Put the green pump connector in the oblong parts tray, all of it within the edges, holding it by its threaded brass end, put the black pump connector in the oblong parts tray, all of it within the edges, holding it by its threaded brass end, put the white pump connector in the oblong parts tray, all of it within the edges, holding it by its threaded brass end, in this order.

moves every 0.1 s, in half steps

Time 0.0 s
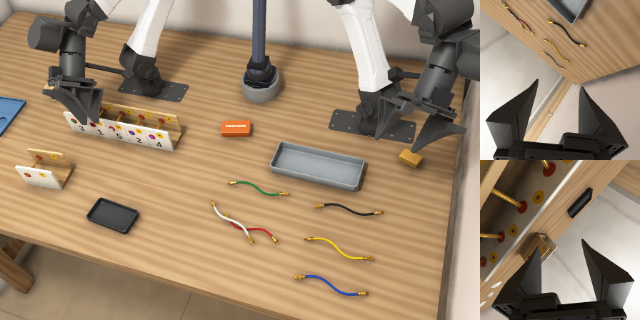C551 R387699444490561421566445449075 L552685397460573444591540487075

hold
L489504503
L470508504500500500496
L441516508
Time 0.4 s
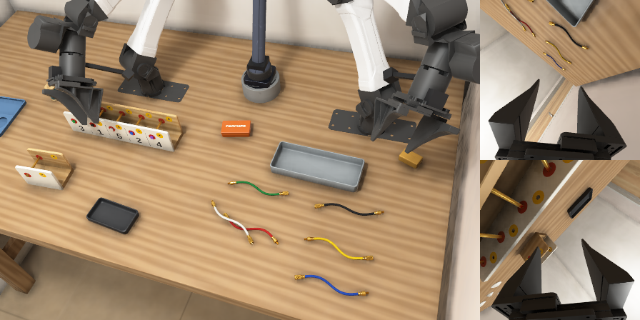C551 R387699444490561421566445449075 L548686397460573444591540487071

L409524514500500500487
L390530516
L383534518500500500488
L381534519499502499500
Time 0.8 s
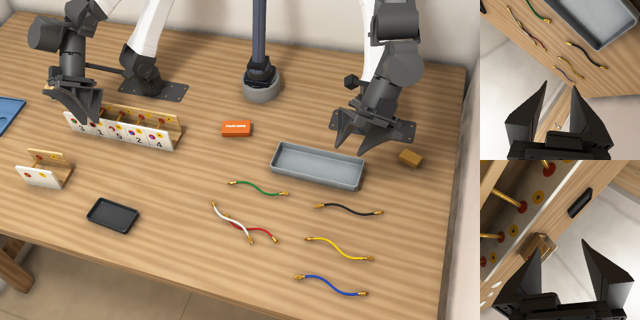C551 R387699444490561421566445449075 L527692400460573445591540486046

L384532522497510497491
L390530522493526490500
L395528522489546483492
L402528521485558479500
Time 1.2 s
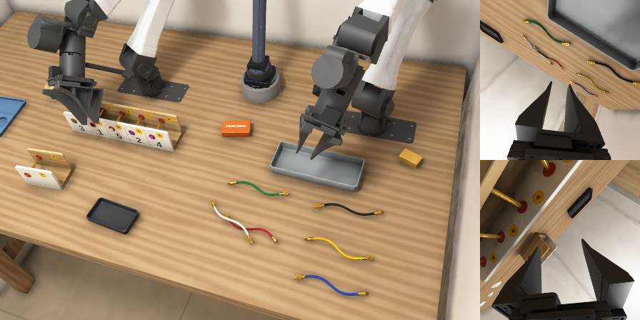C551 R387699444490561421566445449075 L509696403455573448589534471029

L411532518485562476500
L416530515482564476500
L419528515479564479500
L424530514479562482500
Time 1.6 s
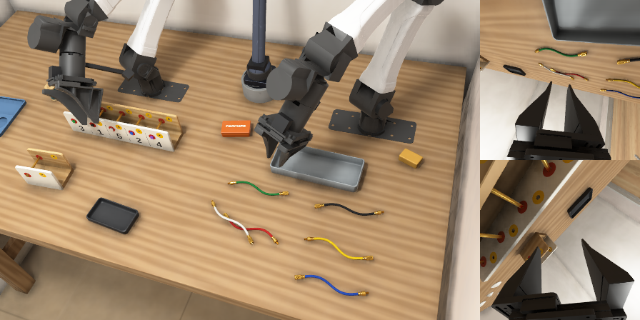C551 R387699444490561421566445449075 L492703407447576462570513430029

L426532514479564482500
L428534512477564483500
L432534514477566483500
L438538514476564484500
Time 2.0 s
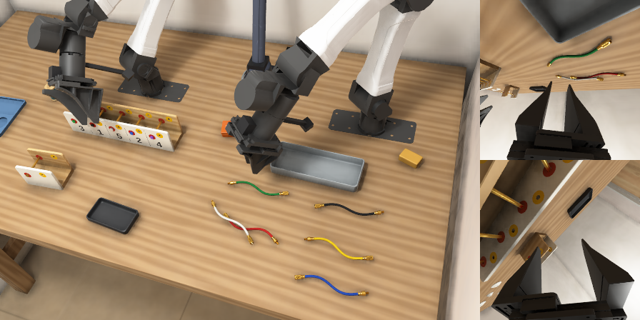C551 R387699444490561421566445449075 L479710409443578474535495407029

L445542510476564487500
L453542507480556491500
L465536504486538494500
L476522501492522497500
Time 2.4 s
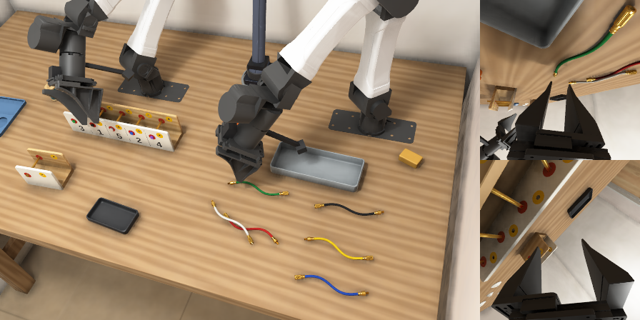C551 R387699444490561421566445449075 L472717410441579483505482402029

L484510501
hold
L496500501
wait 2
L486508506500500500500
L479516510499498499500
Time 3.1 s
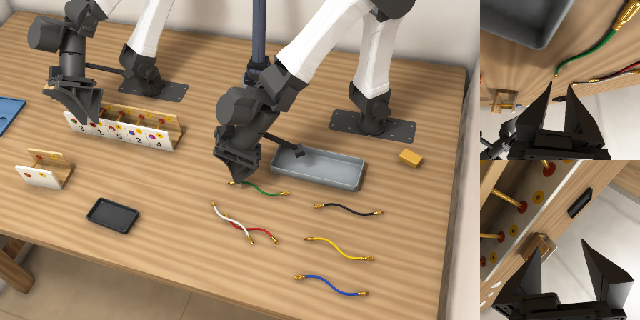C551 R387699444490561421566445449075 L471718410441579484502481402029

L479528510497496497500
L484532507497494500500
L490528504
L497522503
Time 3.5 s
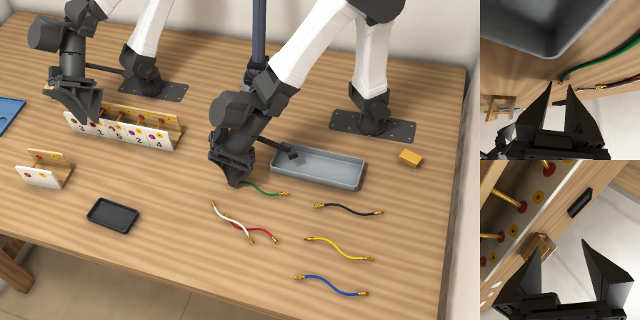C551 R387699444490561421566445449075 L467724412442579481505480402029

L500514503
L500514503500500497486
hold
hold
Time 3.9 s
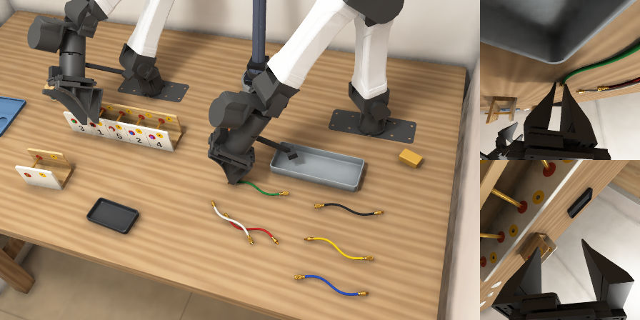C551 R387699444490561421566445449075 L467724412442579481504480402015

hold
L500512497500500500485
hold
hold
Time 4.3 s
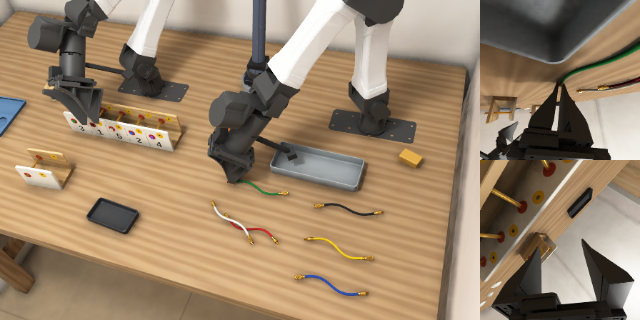C551 R387699444490561421566445449075 L467724412441579481505480402007

L503512500
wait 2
L504500499
L506486497
L513462499
L517434497
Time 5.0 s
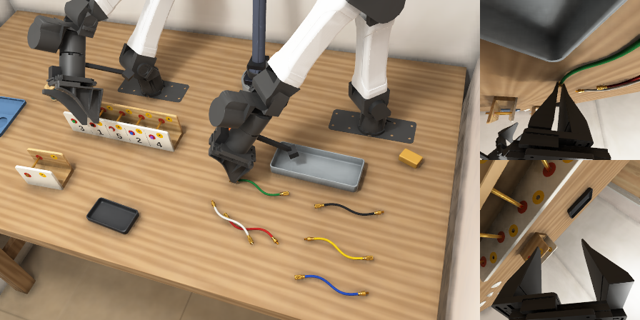C551 R387699444490561421566445449075 L468723412443580481504480402007

L525408497499502501500
L538396499499506501500
L559398503500514500500
L579406506501520499500
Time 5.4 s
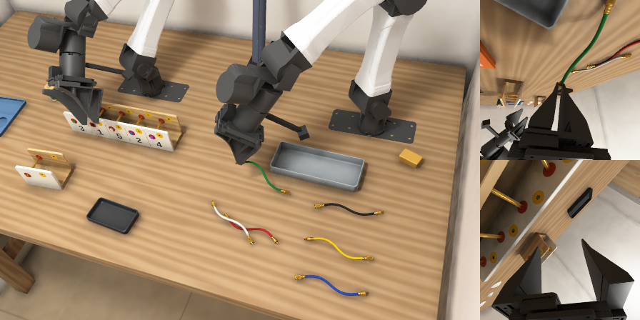C551 R387699444490561421566445449075 L476705412442580483501480402007

L596426509501524499500
L606446510503524500500
L616466515503524500500
L622482520501522499500
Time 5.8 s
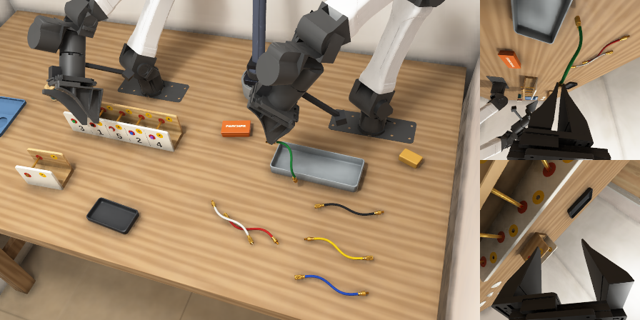C551 R387699444490561421566445449075 L495693413441580493486481403007

L610496523501520499500
L593500520503516497500
L565504514501510499500
L540504512501506499500
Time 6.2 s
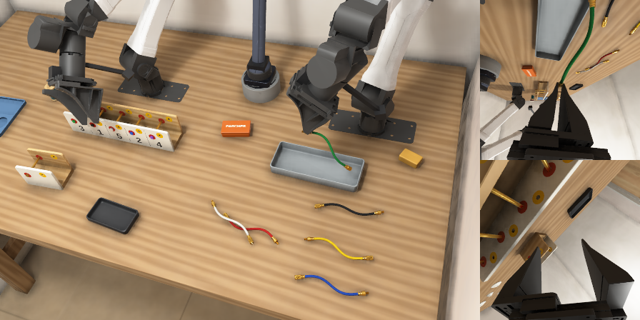C551 R387699444490561421566445449075 L512693417441581499476482405007

L521502507
hold
L504500501
hold
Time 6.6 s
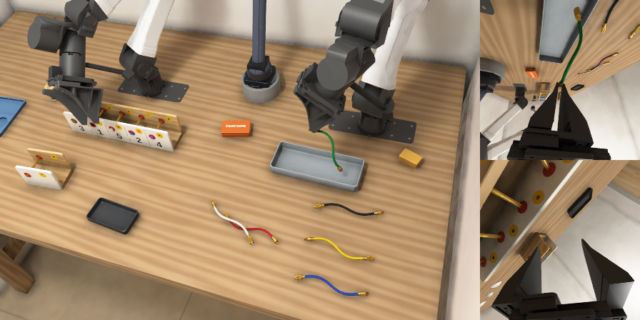C551 R387699444490561421566445449075 L515693417442581500475482405007

hold
hold
hold
L500508500500502503500
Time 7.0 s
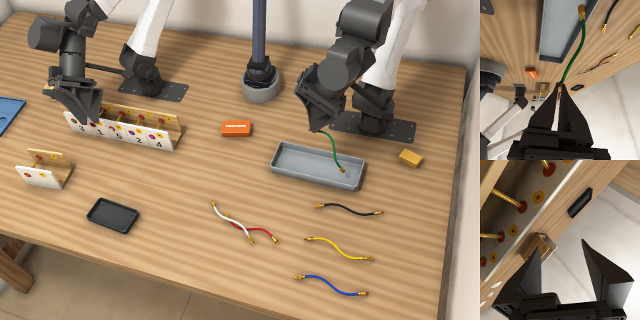C551 R387699444490561421566445449075 L515693417442581500475482405007

L497520500
L489540506501504501500
L479554510501504501500
L469564520
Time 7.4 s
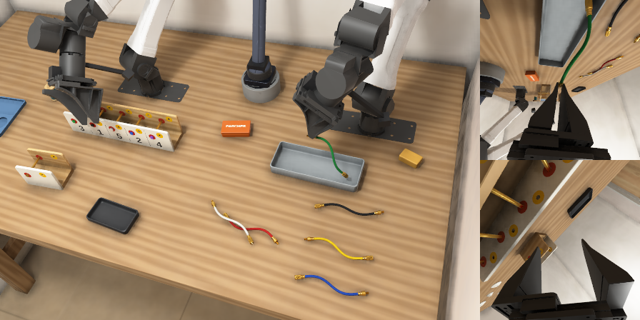C551 R387699444490561421566445449075 L514698418441581502474483405007

L463566525499502499500
L459566527497500497500
L460566525
L467564521497498497500
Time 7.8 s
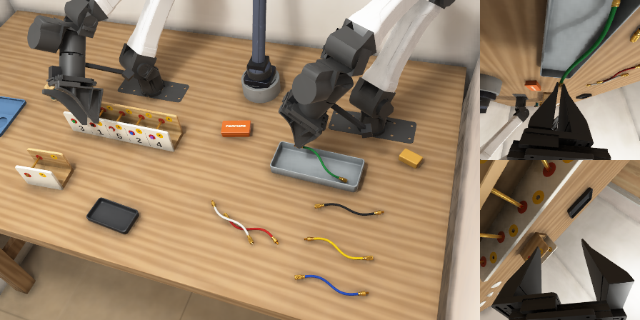C551 R387699444490561421566445449075 L506712423442581501473482406007

L476560518
L483552514
L491542508
L496530504
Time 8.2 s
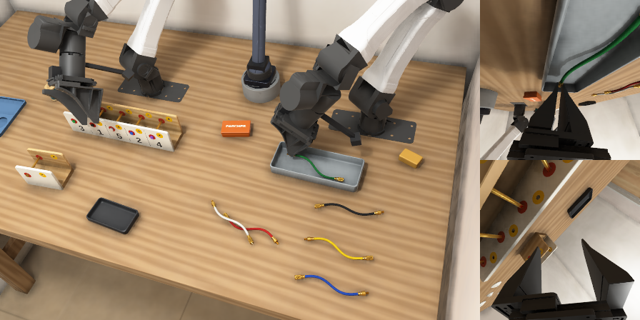C551 R387699444490561421566445449075 L503720425442582500473481406007

L499520501
hold
hold
hold
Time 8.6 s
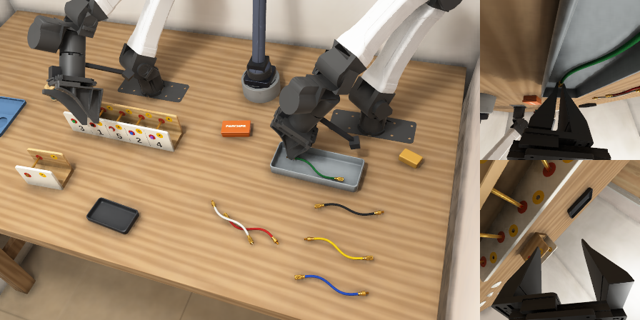C551 R387699444490561421566445449075 L502723425442582500473481406007

hold
hold
hold
hold
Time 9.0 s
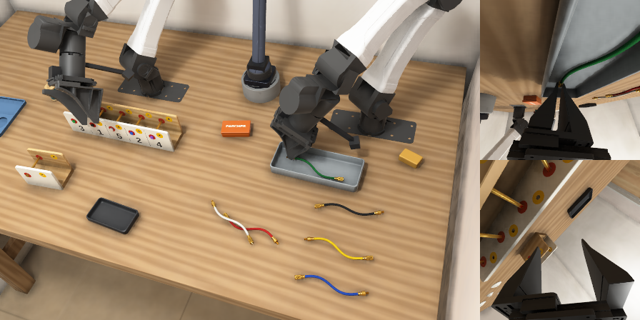C551 R387699444490561421566445449075 L502723425442582500473481406007

L500504503500500500510
hold
L501502501
L504504501501500499500
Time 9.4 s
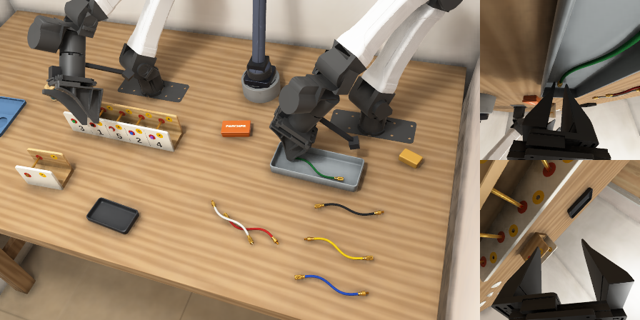C551 R387699444490561421566445449075 L502723425442582500473481406017

L504498501
L507484499
L517466489501498499500
L533442470500492500500
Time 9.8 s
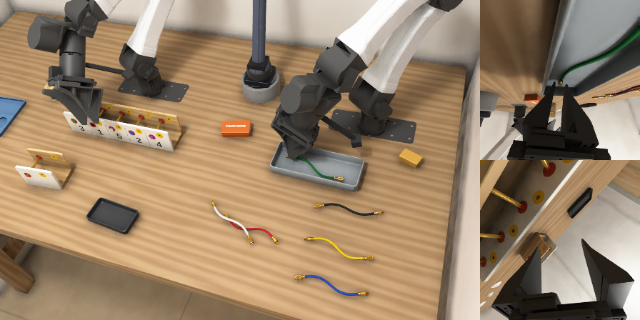C551 R387699444490561421566445449075 L504721425443582501473482405017

L553434451500486500500
L575440434500480500500
L587460426501478501510
L591482421501478501500
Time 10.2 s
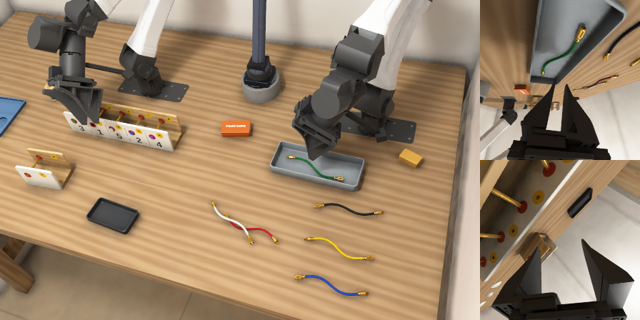C551 R387699444490561421566445449075 L516711413443582493485482403027

L590496417501478501500
L592506414501478501500
L592514414500478500500
L590524420500476500500
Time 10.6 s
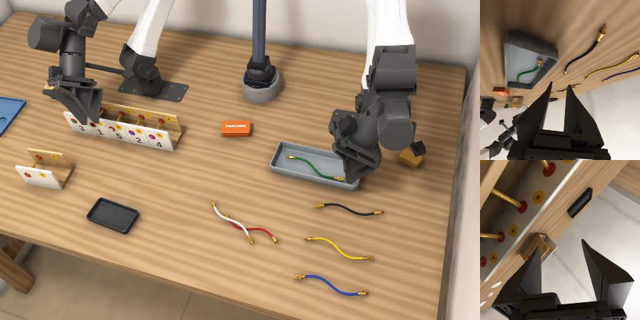C551 R387699444490561421566445449075 L534712397444582486499482402027

L580530430501476501500
L558526448501484501500
L537518466500492500500
L520510483500496500500
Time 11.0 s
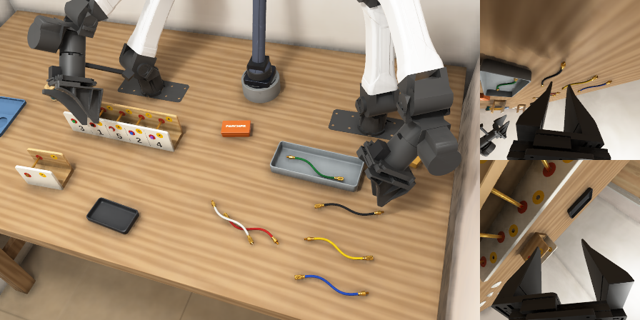C551 R387699444490561421566445449075 L545717387446582480510483402027

hold
hold
L501498496
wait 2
L500506497
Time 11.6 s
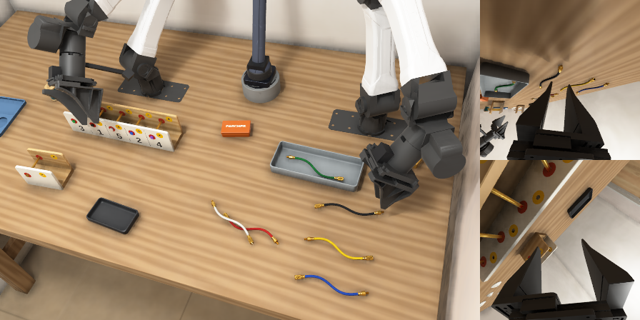C551 R387699444490561421566445449075 L546717386446582480511483402027

L500514497499502499500
L499528499
L500536500501502499500
L500538503
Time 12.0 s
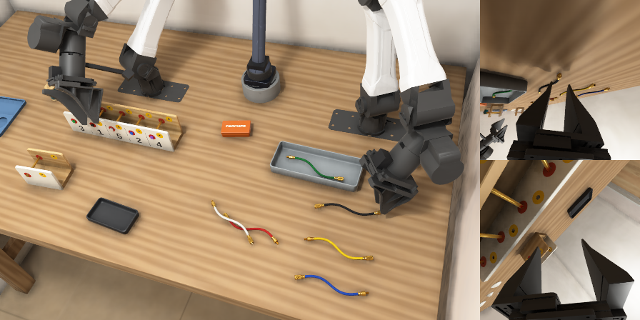C551 R387699444490561421566445449075 L546721386447582480510483402027

L500532503
L500524503
L500516500
L500510500
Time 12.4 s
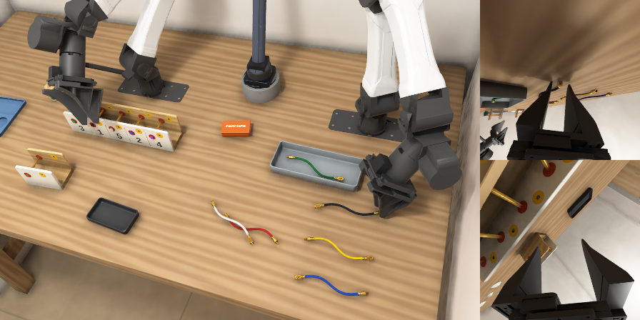C551 R387699444490561421566445449075 L547725386447582480510483402027

L499510501500502500487
hold
hold
L500510497
L500510497500502500485
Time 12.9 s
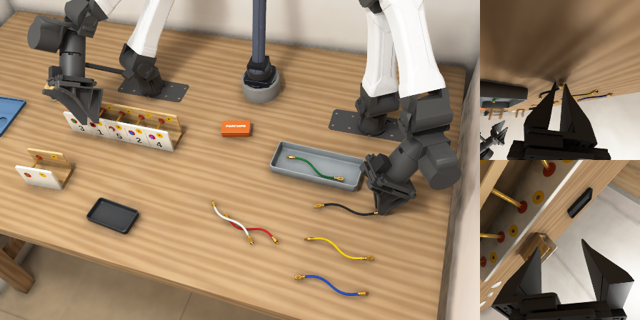C551 R387699444490561421566445449075 L547725387447582481510484402015

hold
L500508497
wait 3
L500498497
L497486497
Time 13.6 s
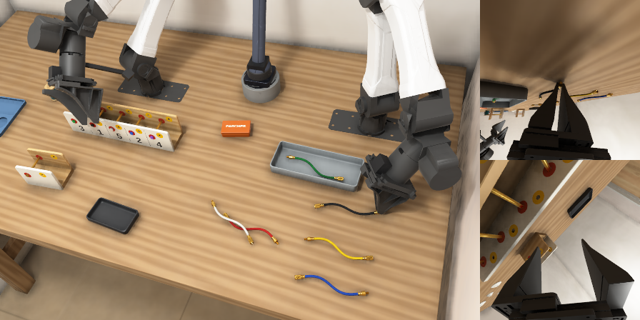C551 R387699444490561421566445449075 L546725387446582481510484402007

L494462500
L487434501
L477408506496502499500
L467394515497504500500
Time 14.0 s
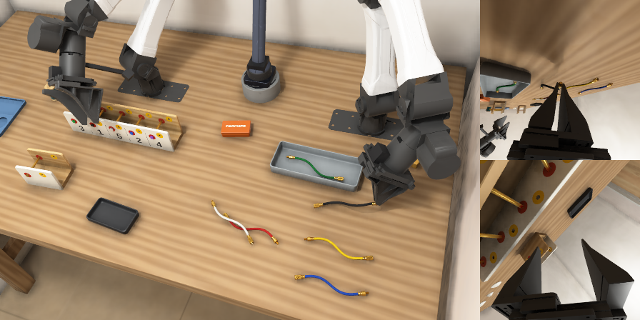C551 R387699444490561421566445449075 L544715387446582481509484402007

L456394529497508500500
L449400545500512500500
L442418563500516500500
L437436579499518501500
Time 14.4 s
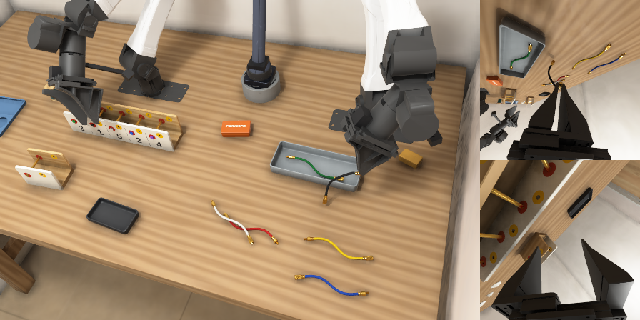C551 R387699444490561421566445449075 L535697394445582484502483402007

L439460594499518501500
L441478600499518501500
L449494593499516501500
L459502578500512500500
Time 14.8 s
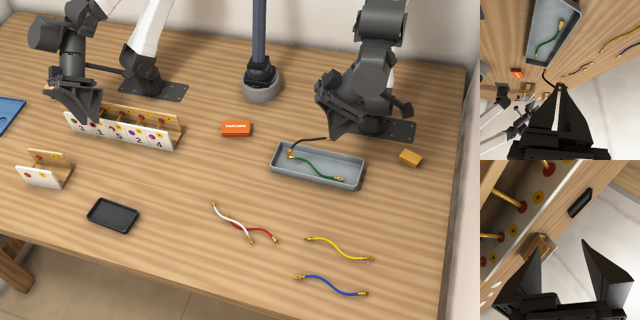C551 R387699444490561421566445449075 L523691412442581490490481402007

L469504554500508500500
L477504534
L487502518
L494502508
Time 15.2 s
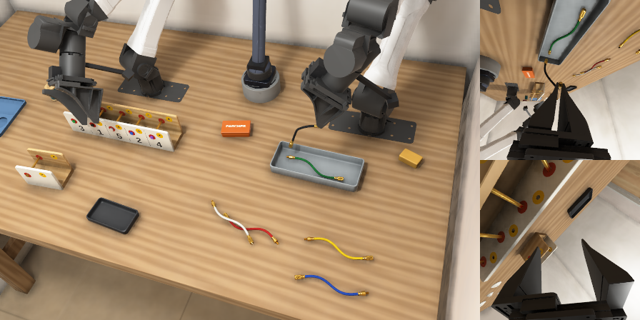C551 R387699444490561421566445449075 L518692419442581492487481403007

hold
hold
hold
hold
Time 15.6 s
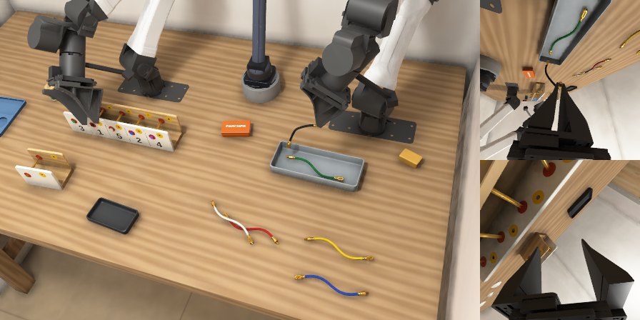C551 R387699444490561421566445449075 L518692420442581492487481403007

L499512499
L503526497
L511546494
L520560492500498500500
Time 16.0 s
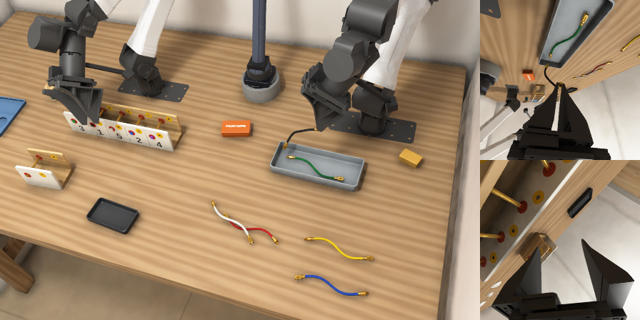C551 R387699444490561421566445449075 L519695419442581492487481403007

L530570487501498499500
L538572485
L541568482
L541566482501500501500
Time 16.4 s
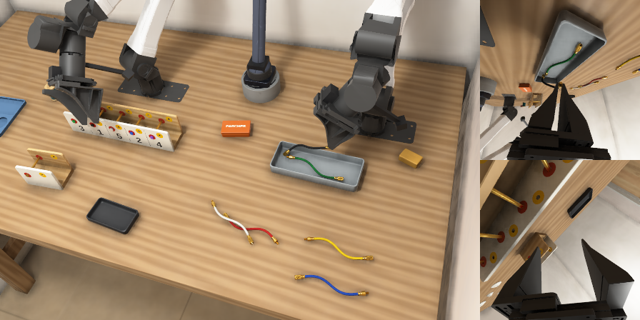C551 R387699444490561421566445449075 L525708417443582492488482402007

L535562485503500500500
L530556490
L518548493
L510540496
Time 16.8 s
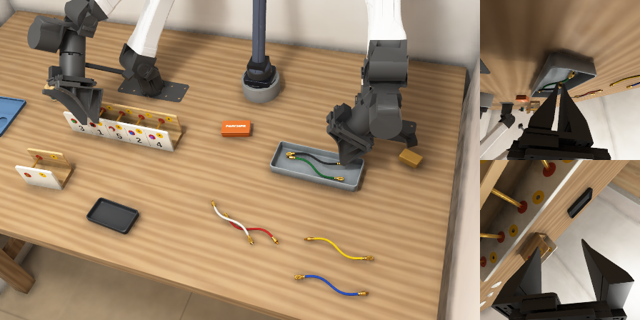C551 R387699444490561421566445449075 L532720414443582493488483402007

L504530496
L503522497
hold
hold
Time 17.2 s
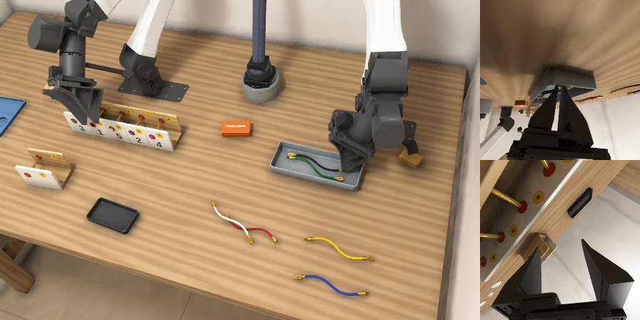C551 R387699444490561421566445449075 L532724414443582493488483402007

L499502501
hold
L500502500500500500510
hold
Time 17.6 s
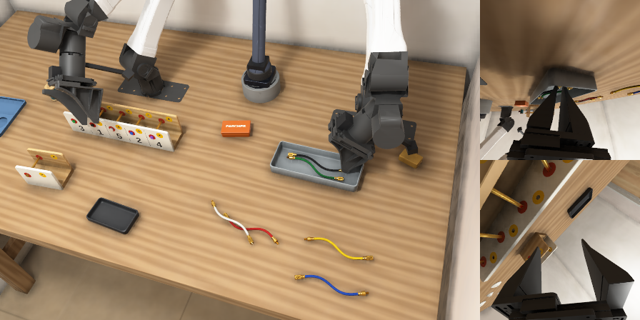C551 R387699444490561421566445449075 L532724414443582493488483402017

hold
hold
L500498500
L494488497
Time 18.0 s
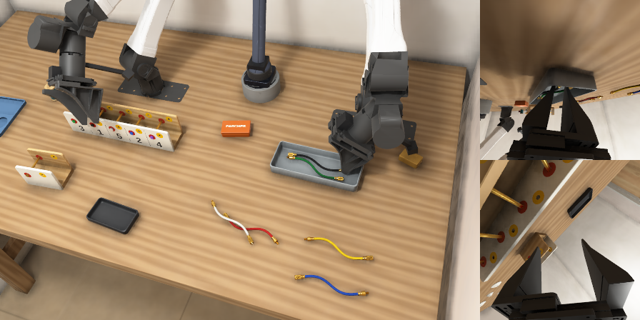C551 R387699444490561421566445449075 L532724414443582493488483402017

L484474493500502500500
L463454488500510500500
L443442488499520501500
L424448485500530503500
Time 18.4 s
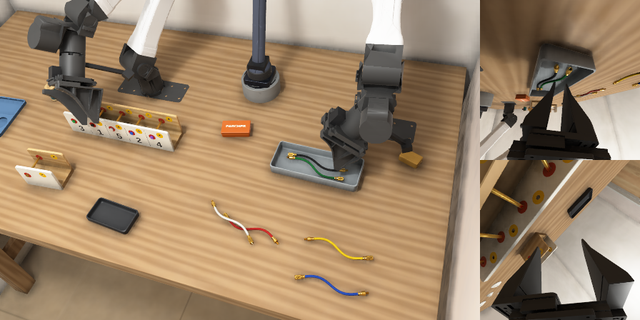C551 R387699444490561421566445449075 L528719412443582496483483403017

L411462484501536501510
L394474478501542501500
L383484475503542500500
L380492475501540501500
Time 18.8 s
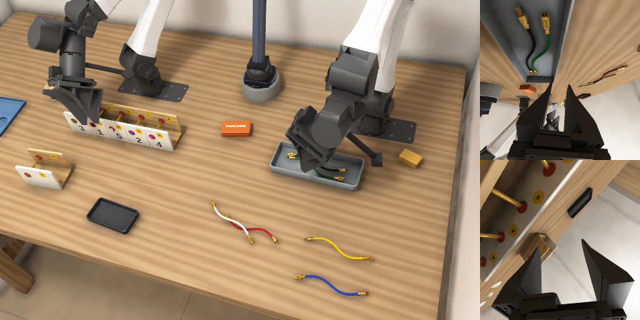C551 R387699444490561421566445449075 L510712409443581510460483410027

L377500475501540501500
L377506472503540503500
L376510468503542503500
L380516470503542503500
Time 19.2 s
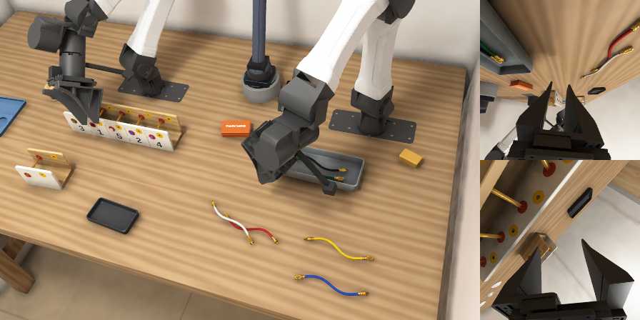C551 R387699444490561421566445449075 L485712402447580527436483425027

L383522475503544500500
L394528481503544500500
L408528487503542500500
L435524491503528500500
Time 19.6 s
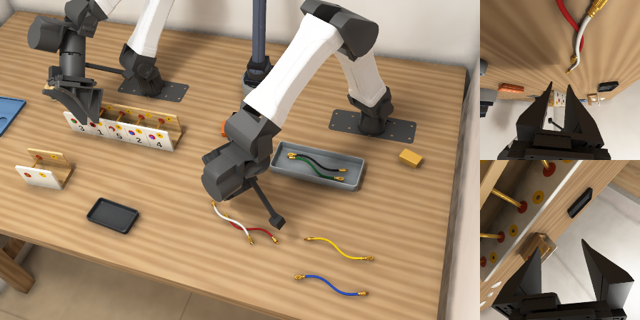C551 R387699444490561421566445449075 L464716398456580542418483446027

L459518496
L479510498501506499500
L489506500
hold
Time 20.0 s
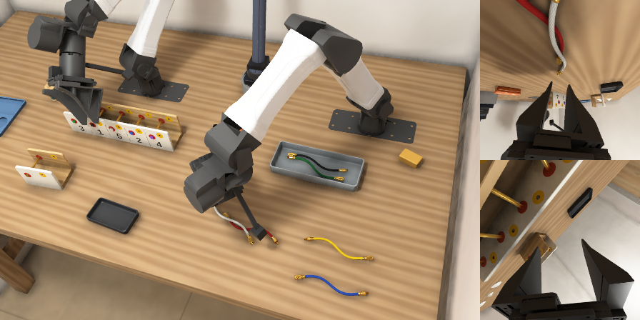C551 R387699444490561421566445449075 L459718397459580545414484451027

hold
hold
L496508507
L491516514501500499500
L490530518500498497500
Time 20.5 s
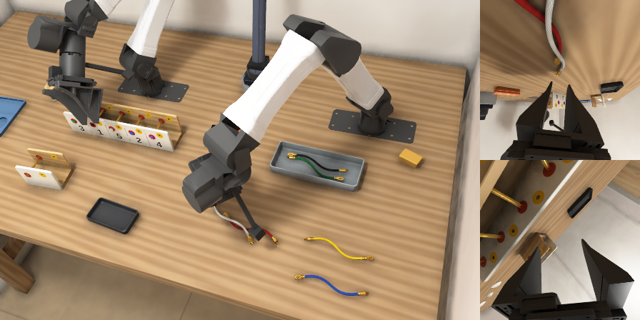C551 R387699444490561421566445449075 L458718397459580545414484451027

L490538518500498494500
L496542513500498494500
L499538507
L501528504
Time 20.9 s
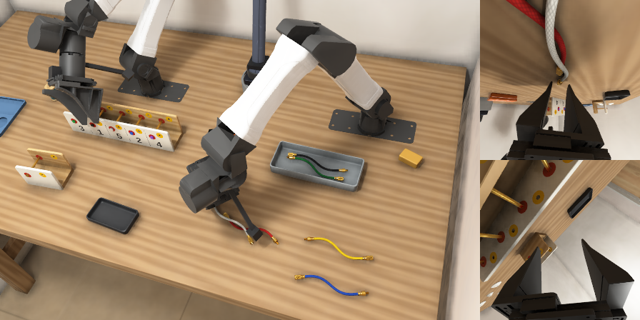C551 R387699444490561421566445449075 L457724400460580544415485450027

L500520500
L500520500499500499487
hold
hold
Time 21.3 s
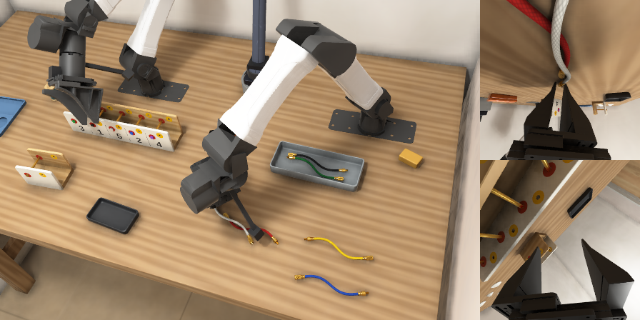C551 R387699444490561421566445449075 L457725400460580544415486449014

hold
L497518500499502501485
hold
hold
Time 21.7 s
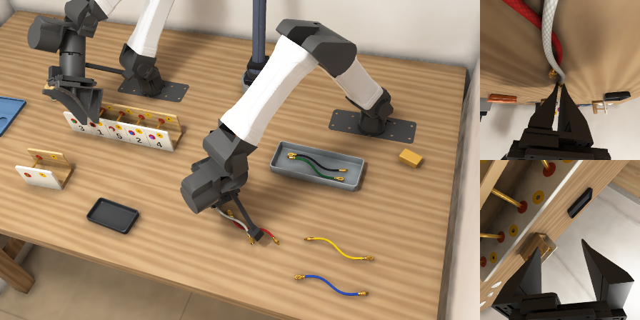C551 R387699444490561421566445449075 L457725400459580544415485449008

hold
L500518500
hold
hold
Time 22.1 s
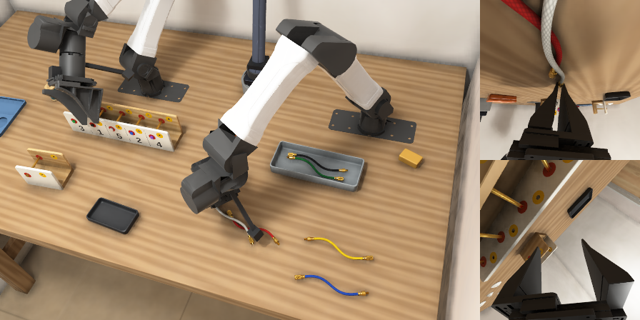C551 R387699444490561421566445449075 L457725400459580544415485449008

L500510500
L500498497
L503478494
L504454490
L509432483
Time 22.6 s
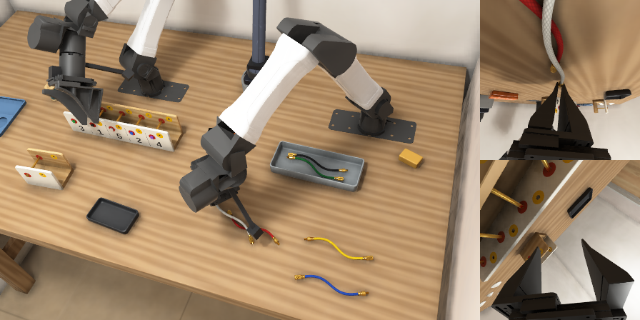C551 R387699444490561421566445449075 L457722400460580545415486450008

L517410472
L528396466
L540390466497498500500
L552402473497490500500
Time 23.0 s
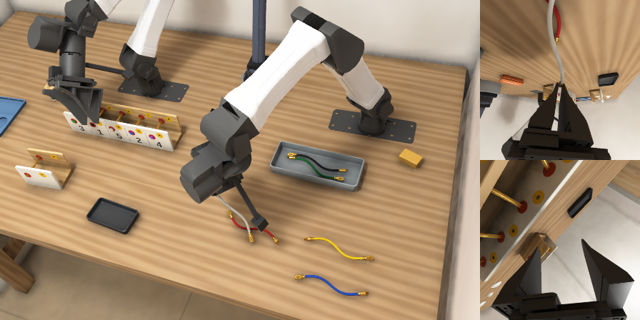C551 R387699444490561421566445449075 L462705394460580544415486449007

L565420483499480501500
L579438498499470501500
L588454512499466501500
L599470534500464503500
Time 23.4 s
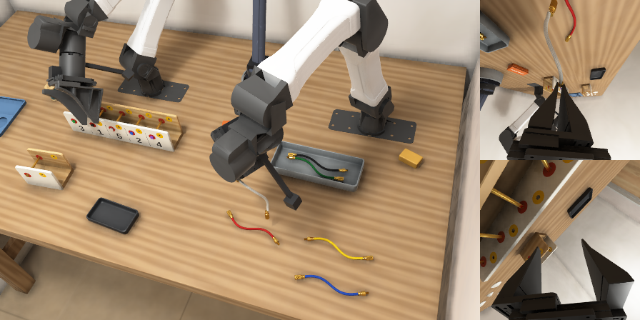C551 R387699444490561421566445449075 L474694393454580538423485438007

L603482550500466503500
L606494561501468501500
L604504566500472500500
L599510566500476500500
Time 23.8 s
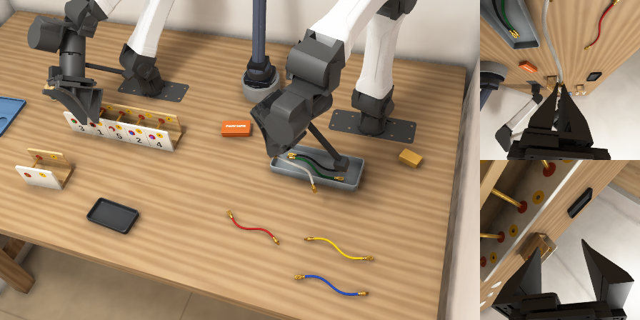C551 R387699444490561421566445449075 L493690402446580527438484423007

L590512560500478500500
L576510548500484500500
L561508539500490500500
L545506529500494500500
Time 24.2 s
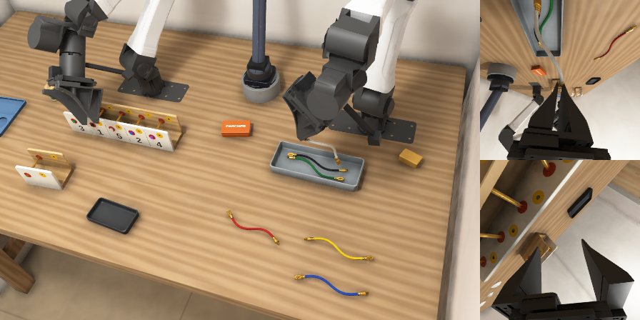C551 R387699444490561421566445449075 L510692413443580519449483416007

L530504521
L515502513
hold
hold
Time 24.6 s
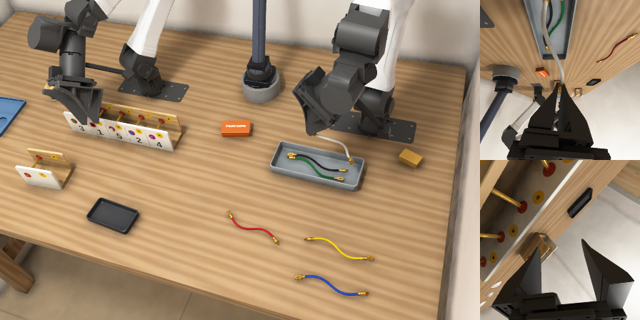C551 R387699444490561421566445449075 L513693415442580518450483415007

hold
hold
hold
hold
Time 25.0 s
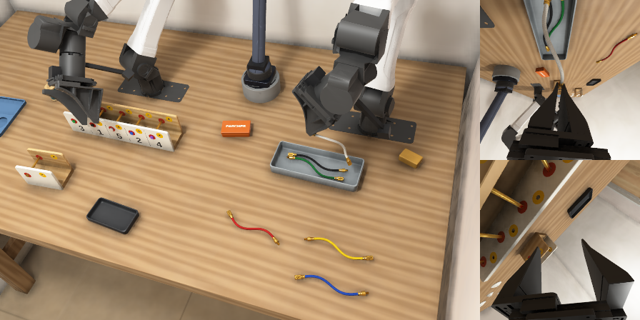C551 R387699444490561421566445449075 L513693415442580518450483415007

hold
hold
hold
hold
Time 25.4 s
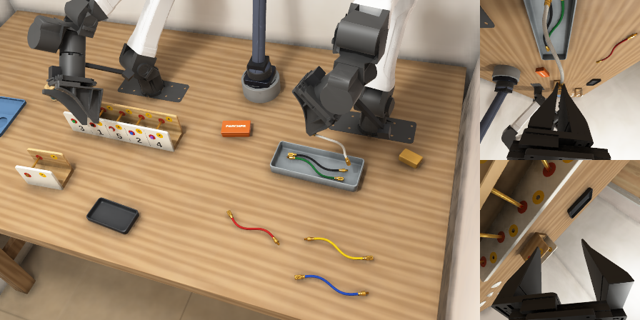C551 R387699444490561421566445449075 L513693415442580518450483415007

L499510501
L494524503501502499500
L486544506
L476560510503502497500
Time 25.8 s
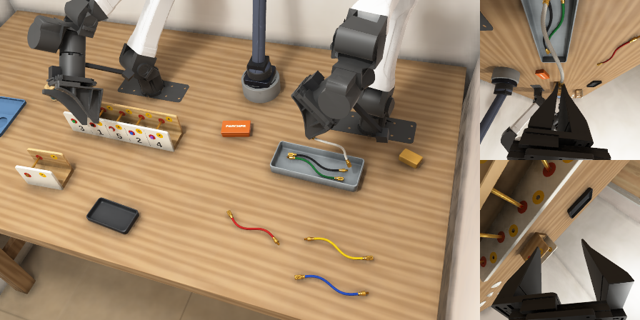C551 R387699444490561421566445449075 L512696416443580519449484415007

L463572514501502499500
L455570517
L450568521499500501500
L453562521499500501500
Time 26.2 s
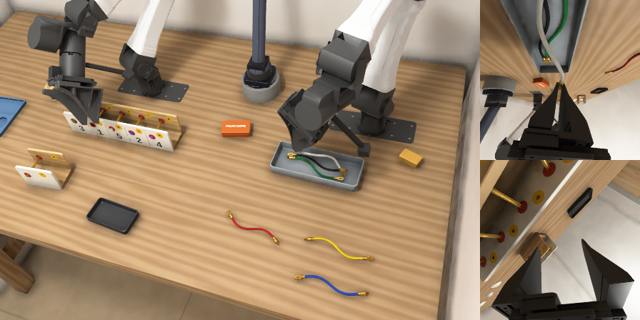C551 R387699444490561421566445449075 L504709419443580519449484416007

L463560520
L472558514
L483552508
L493544504
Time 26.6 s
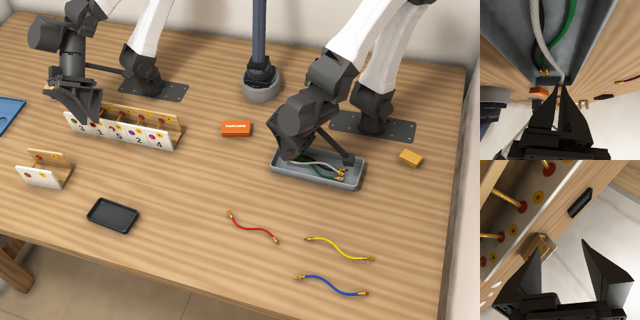C551 R387699444490561421566445449075 L499719421443580519449483416007

L499532501
L501522501500500500500
hold
hold
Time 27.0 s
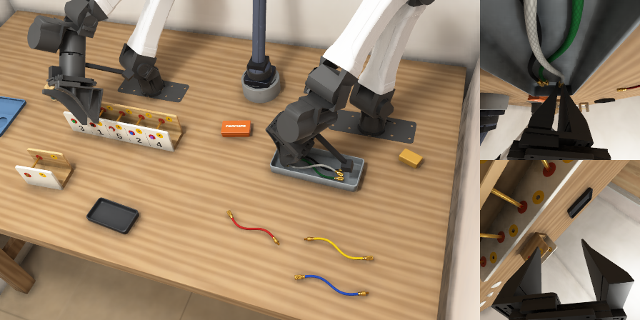C551 R387699444490561421566445449075 L498724421443580519449483416007

L501504501
hold
hold
hold
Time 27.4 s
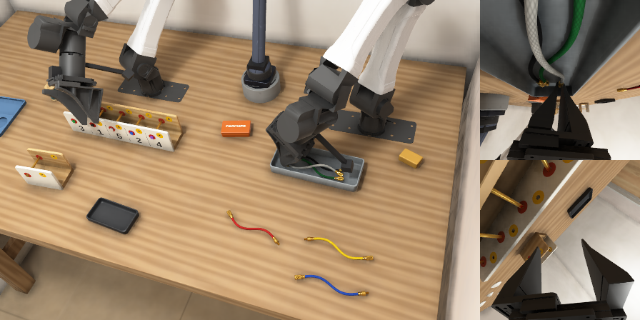C551 R387699444490561421566445449075 L498724421443580519449483416007

L500502500500500500510
hold
L501504504
hold
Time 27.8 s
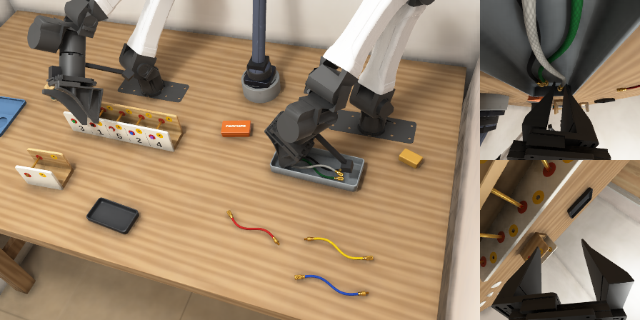C551 R387699444490561421566445449075 L498724421442580519449483416017

L504498501
L507488499
L511468497
L514440486500500500500
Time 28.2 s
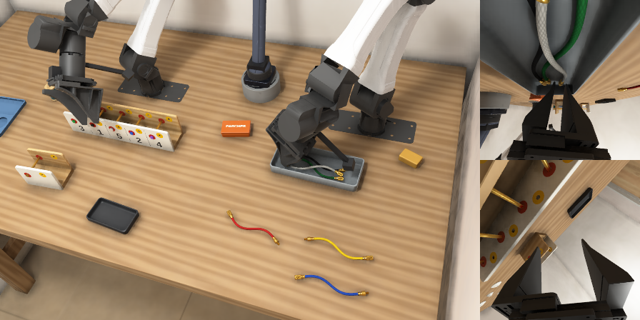C551 R387699444490561421566445449075 L499723421443580519449484416017

L524418470500500500500
L541408456500500497500
L563410444501500496500
L581418434501502496500
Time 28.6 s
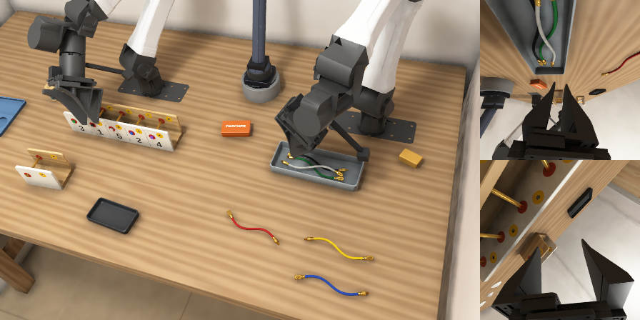C551 R387699444490561421566445449075 L507706414444581519449484416017

L587432431503502494500
L577448438
L560460449501500499540
L543474463501500499540
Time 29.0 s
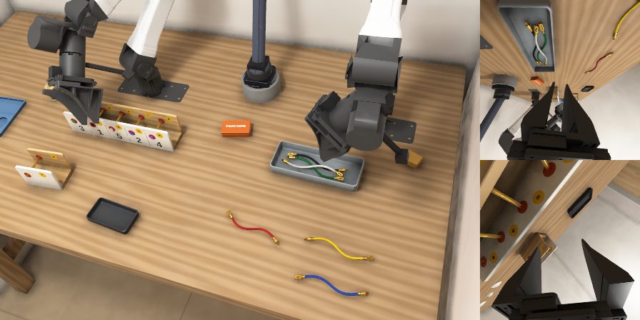C551 R388699444490561421566445449075 L521696402447582520447487416031

L526486478500500497540
L513494487499500499522
hold
L501498496500500500500
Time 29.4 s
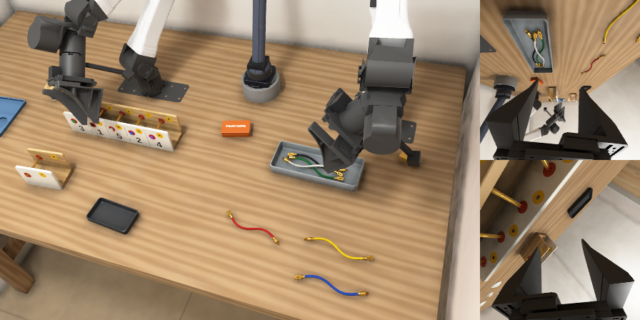C551 R387699444490561421566445449075 L524694399447582520447487416075

hold
hold
hold
hold
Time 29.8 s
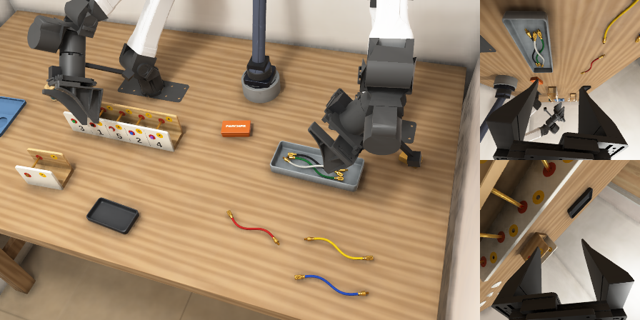C551 R387699444490561421566445449075 L524694399447582520447487416075

hold
hold
hold
hold
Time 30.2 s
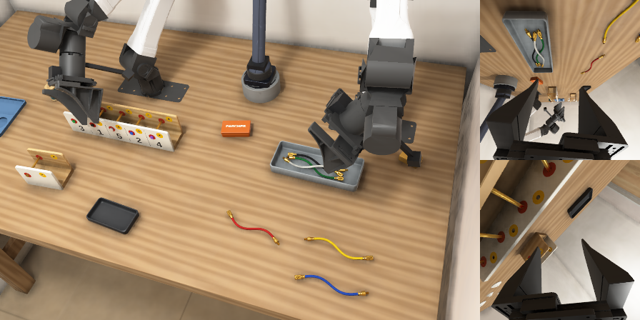C551 R387699444490561421566445449075 L524694399447582520447487416075

hold
hold
hold
hold
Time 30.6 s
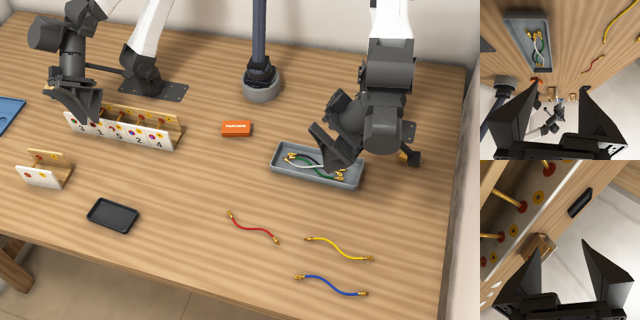C551 R387699444490561421566445449075 L524694399447582520447487416075

hold
hold
hold
hold
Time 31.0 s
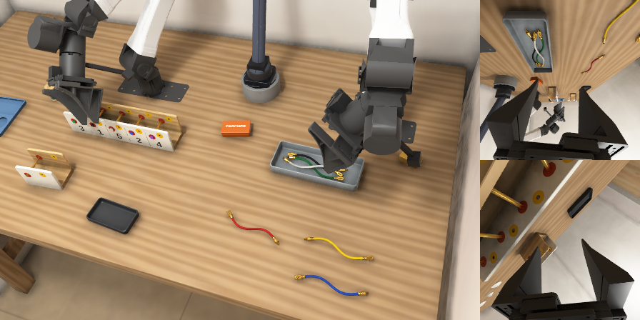C551 R387699444490561421566445449075 L524694399447582520447487416075

hold
hold
hold
hold
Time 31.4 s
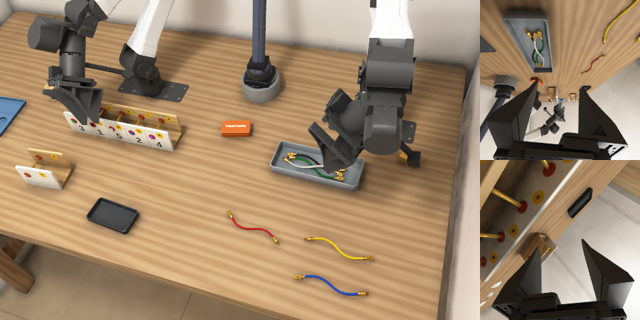C551 R387699444490561421566445449075 L524694399447582520447487416075

done
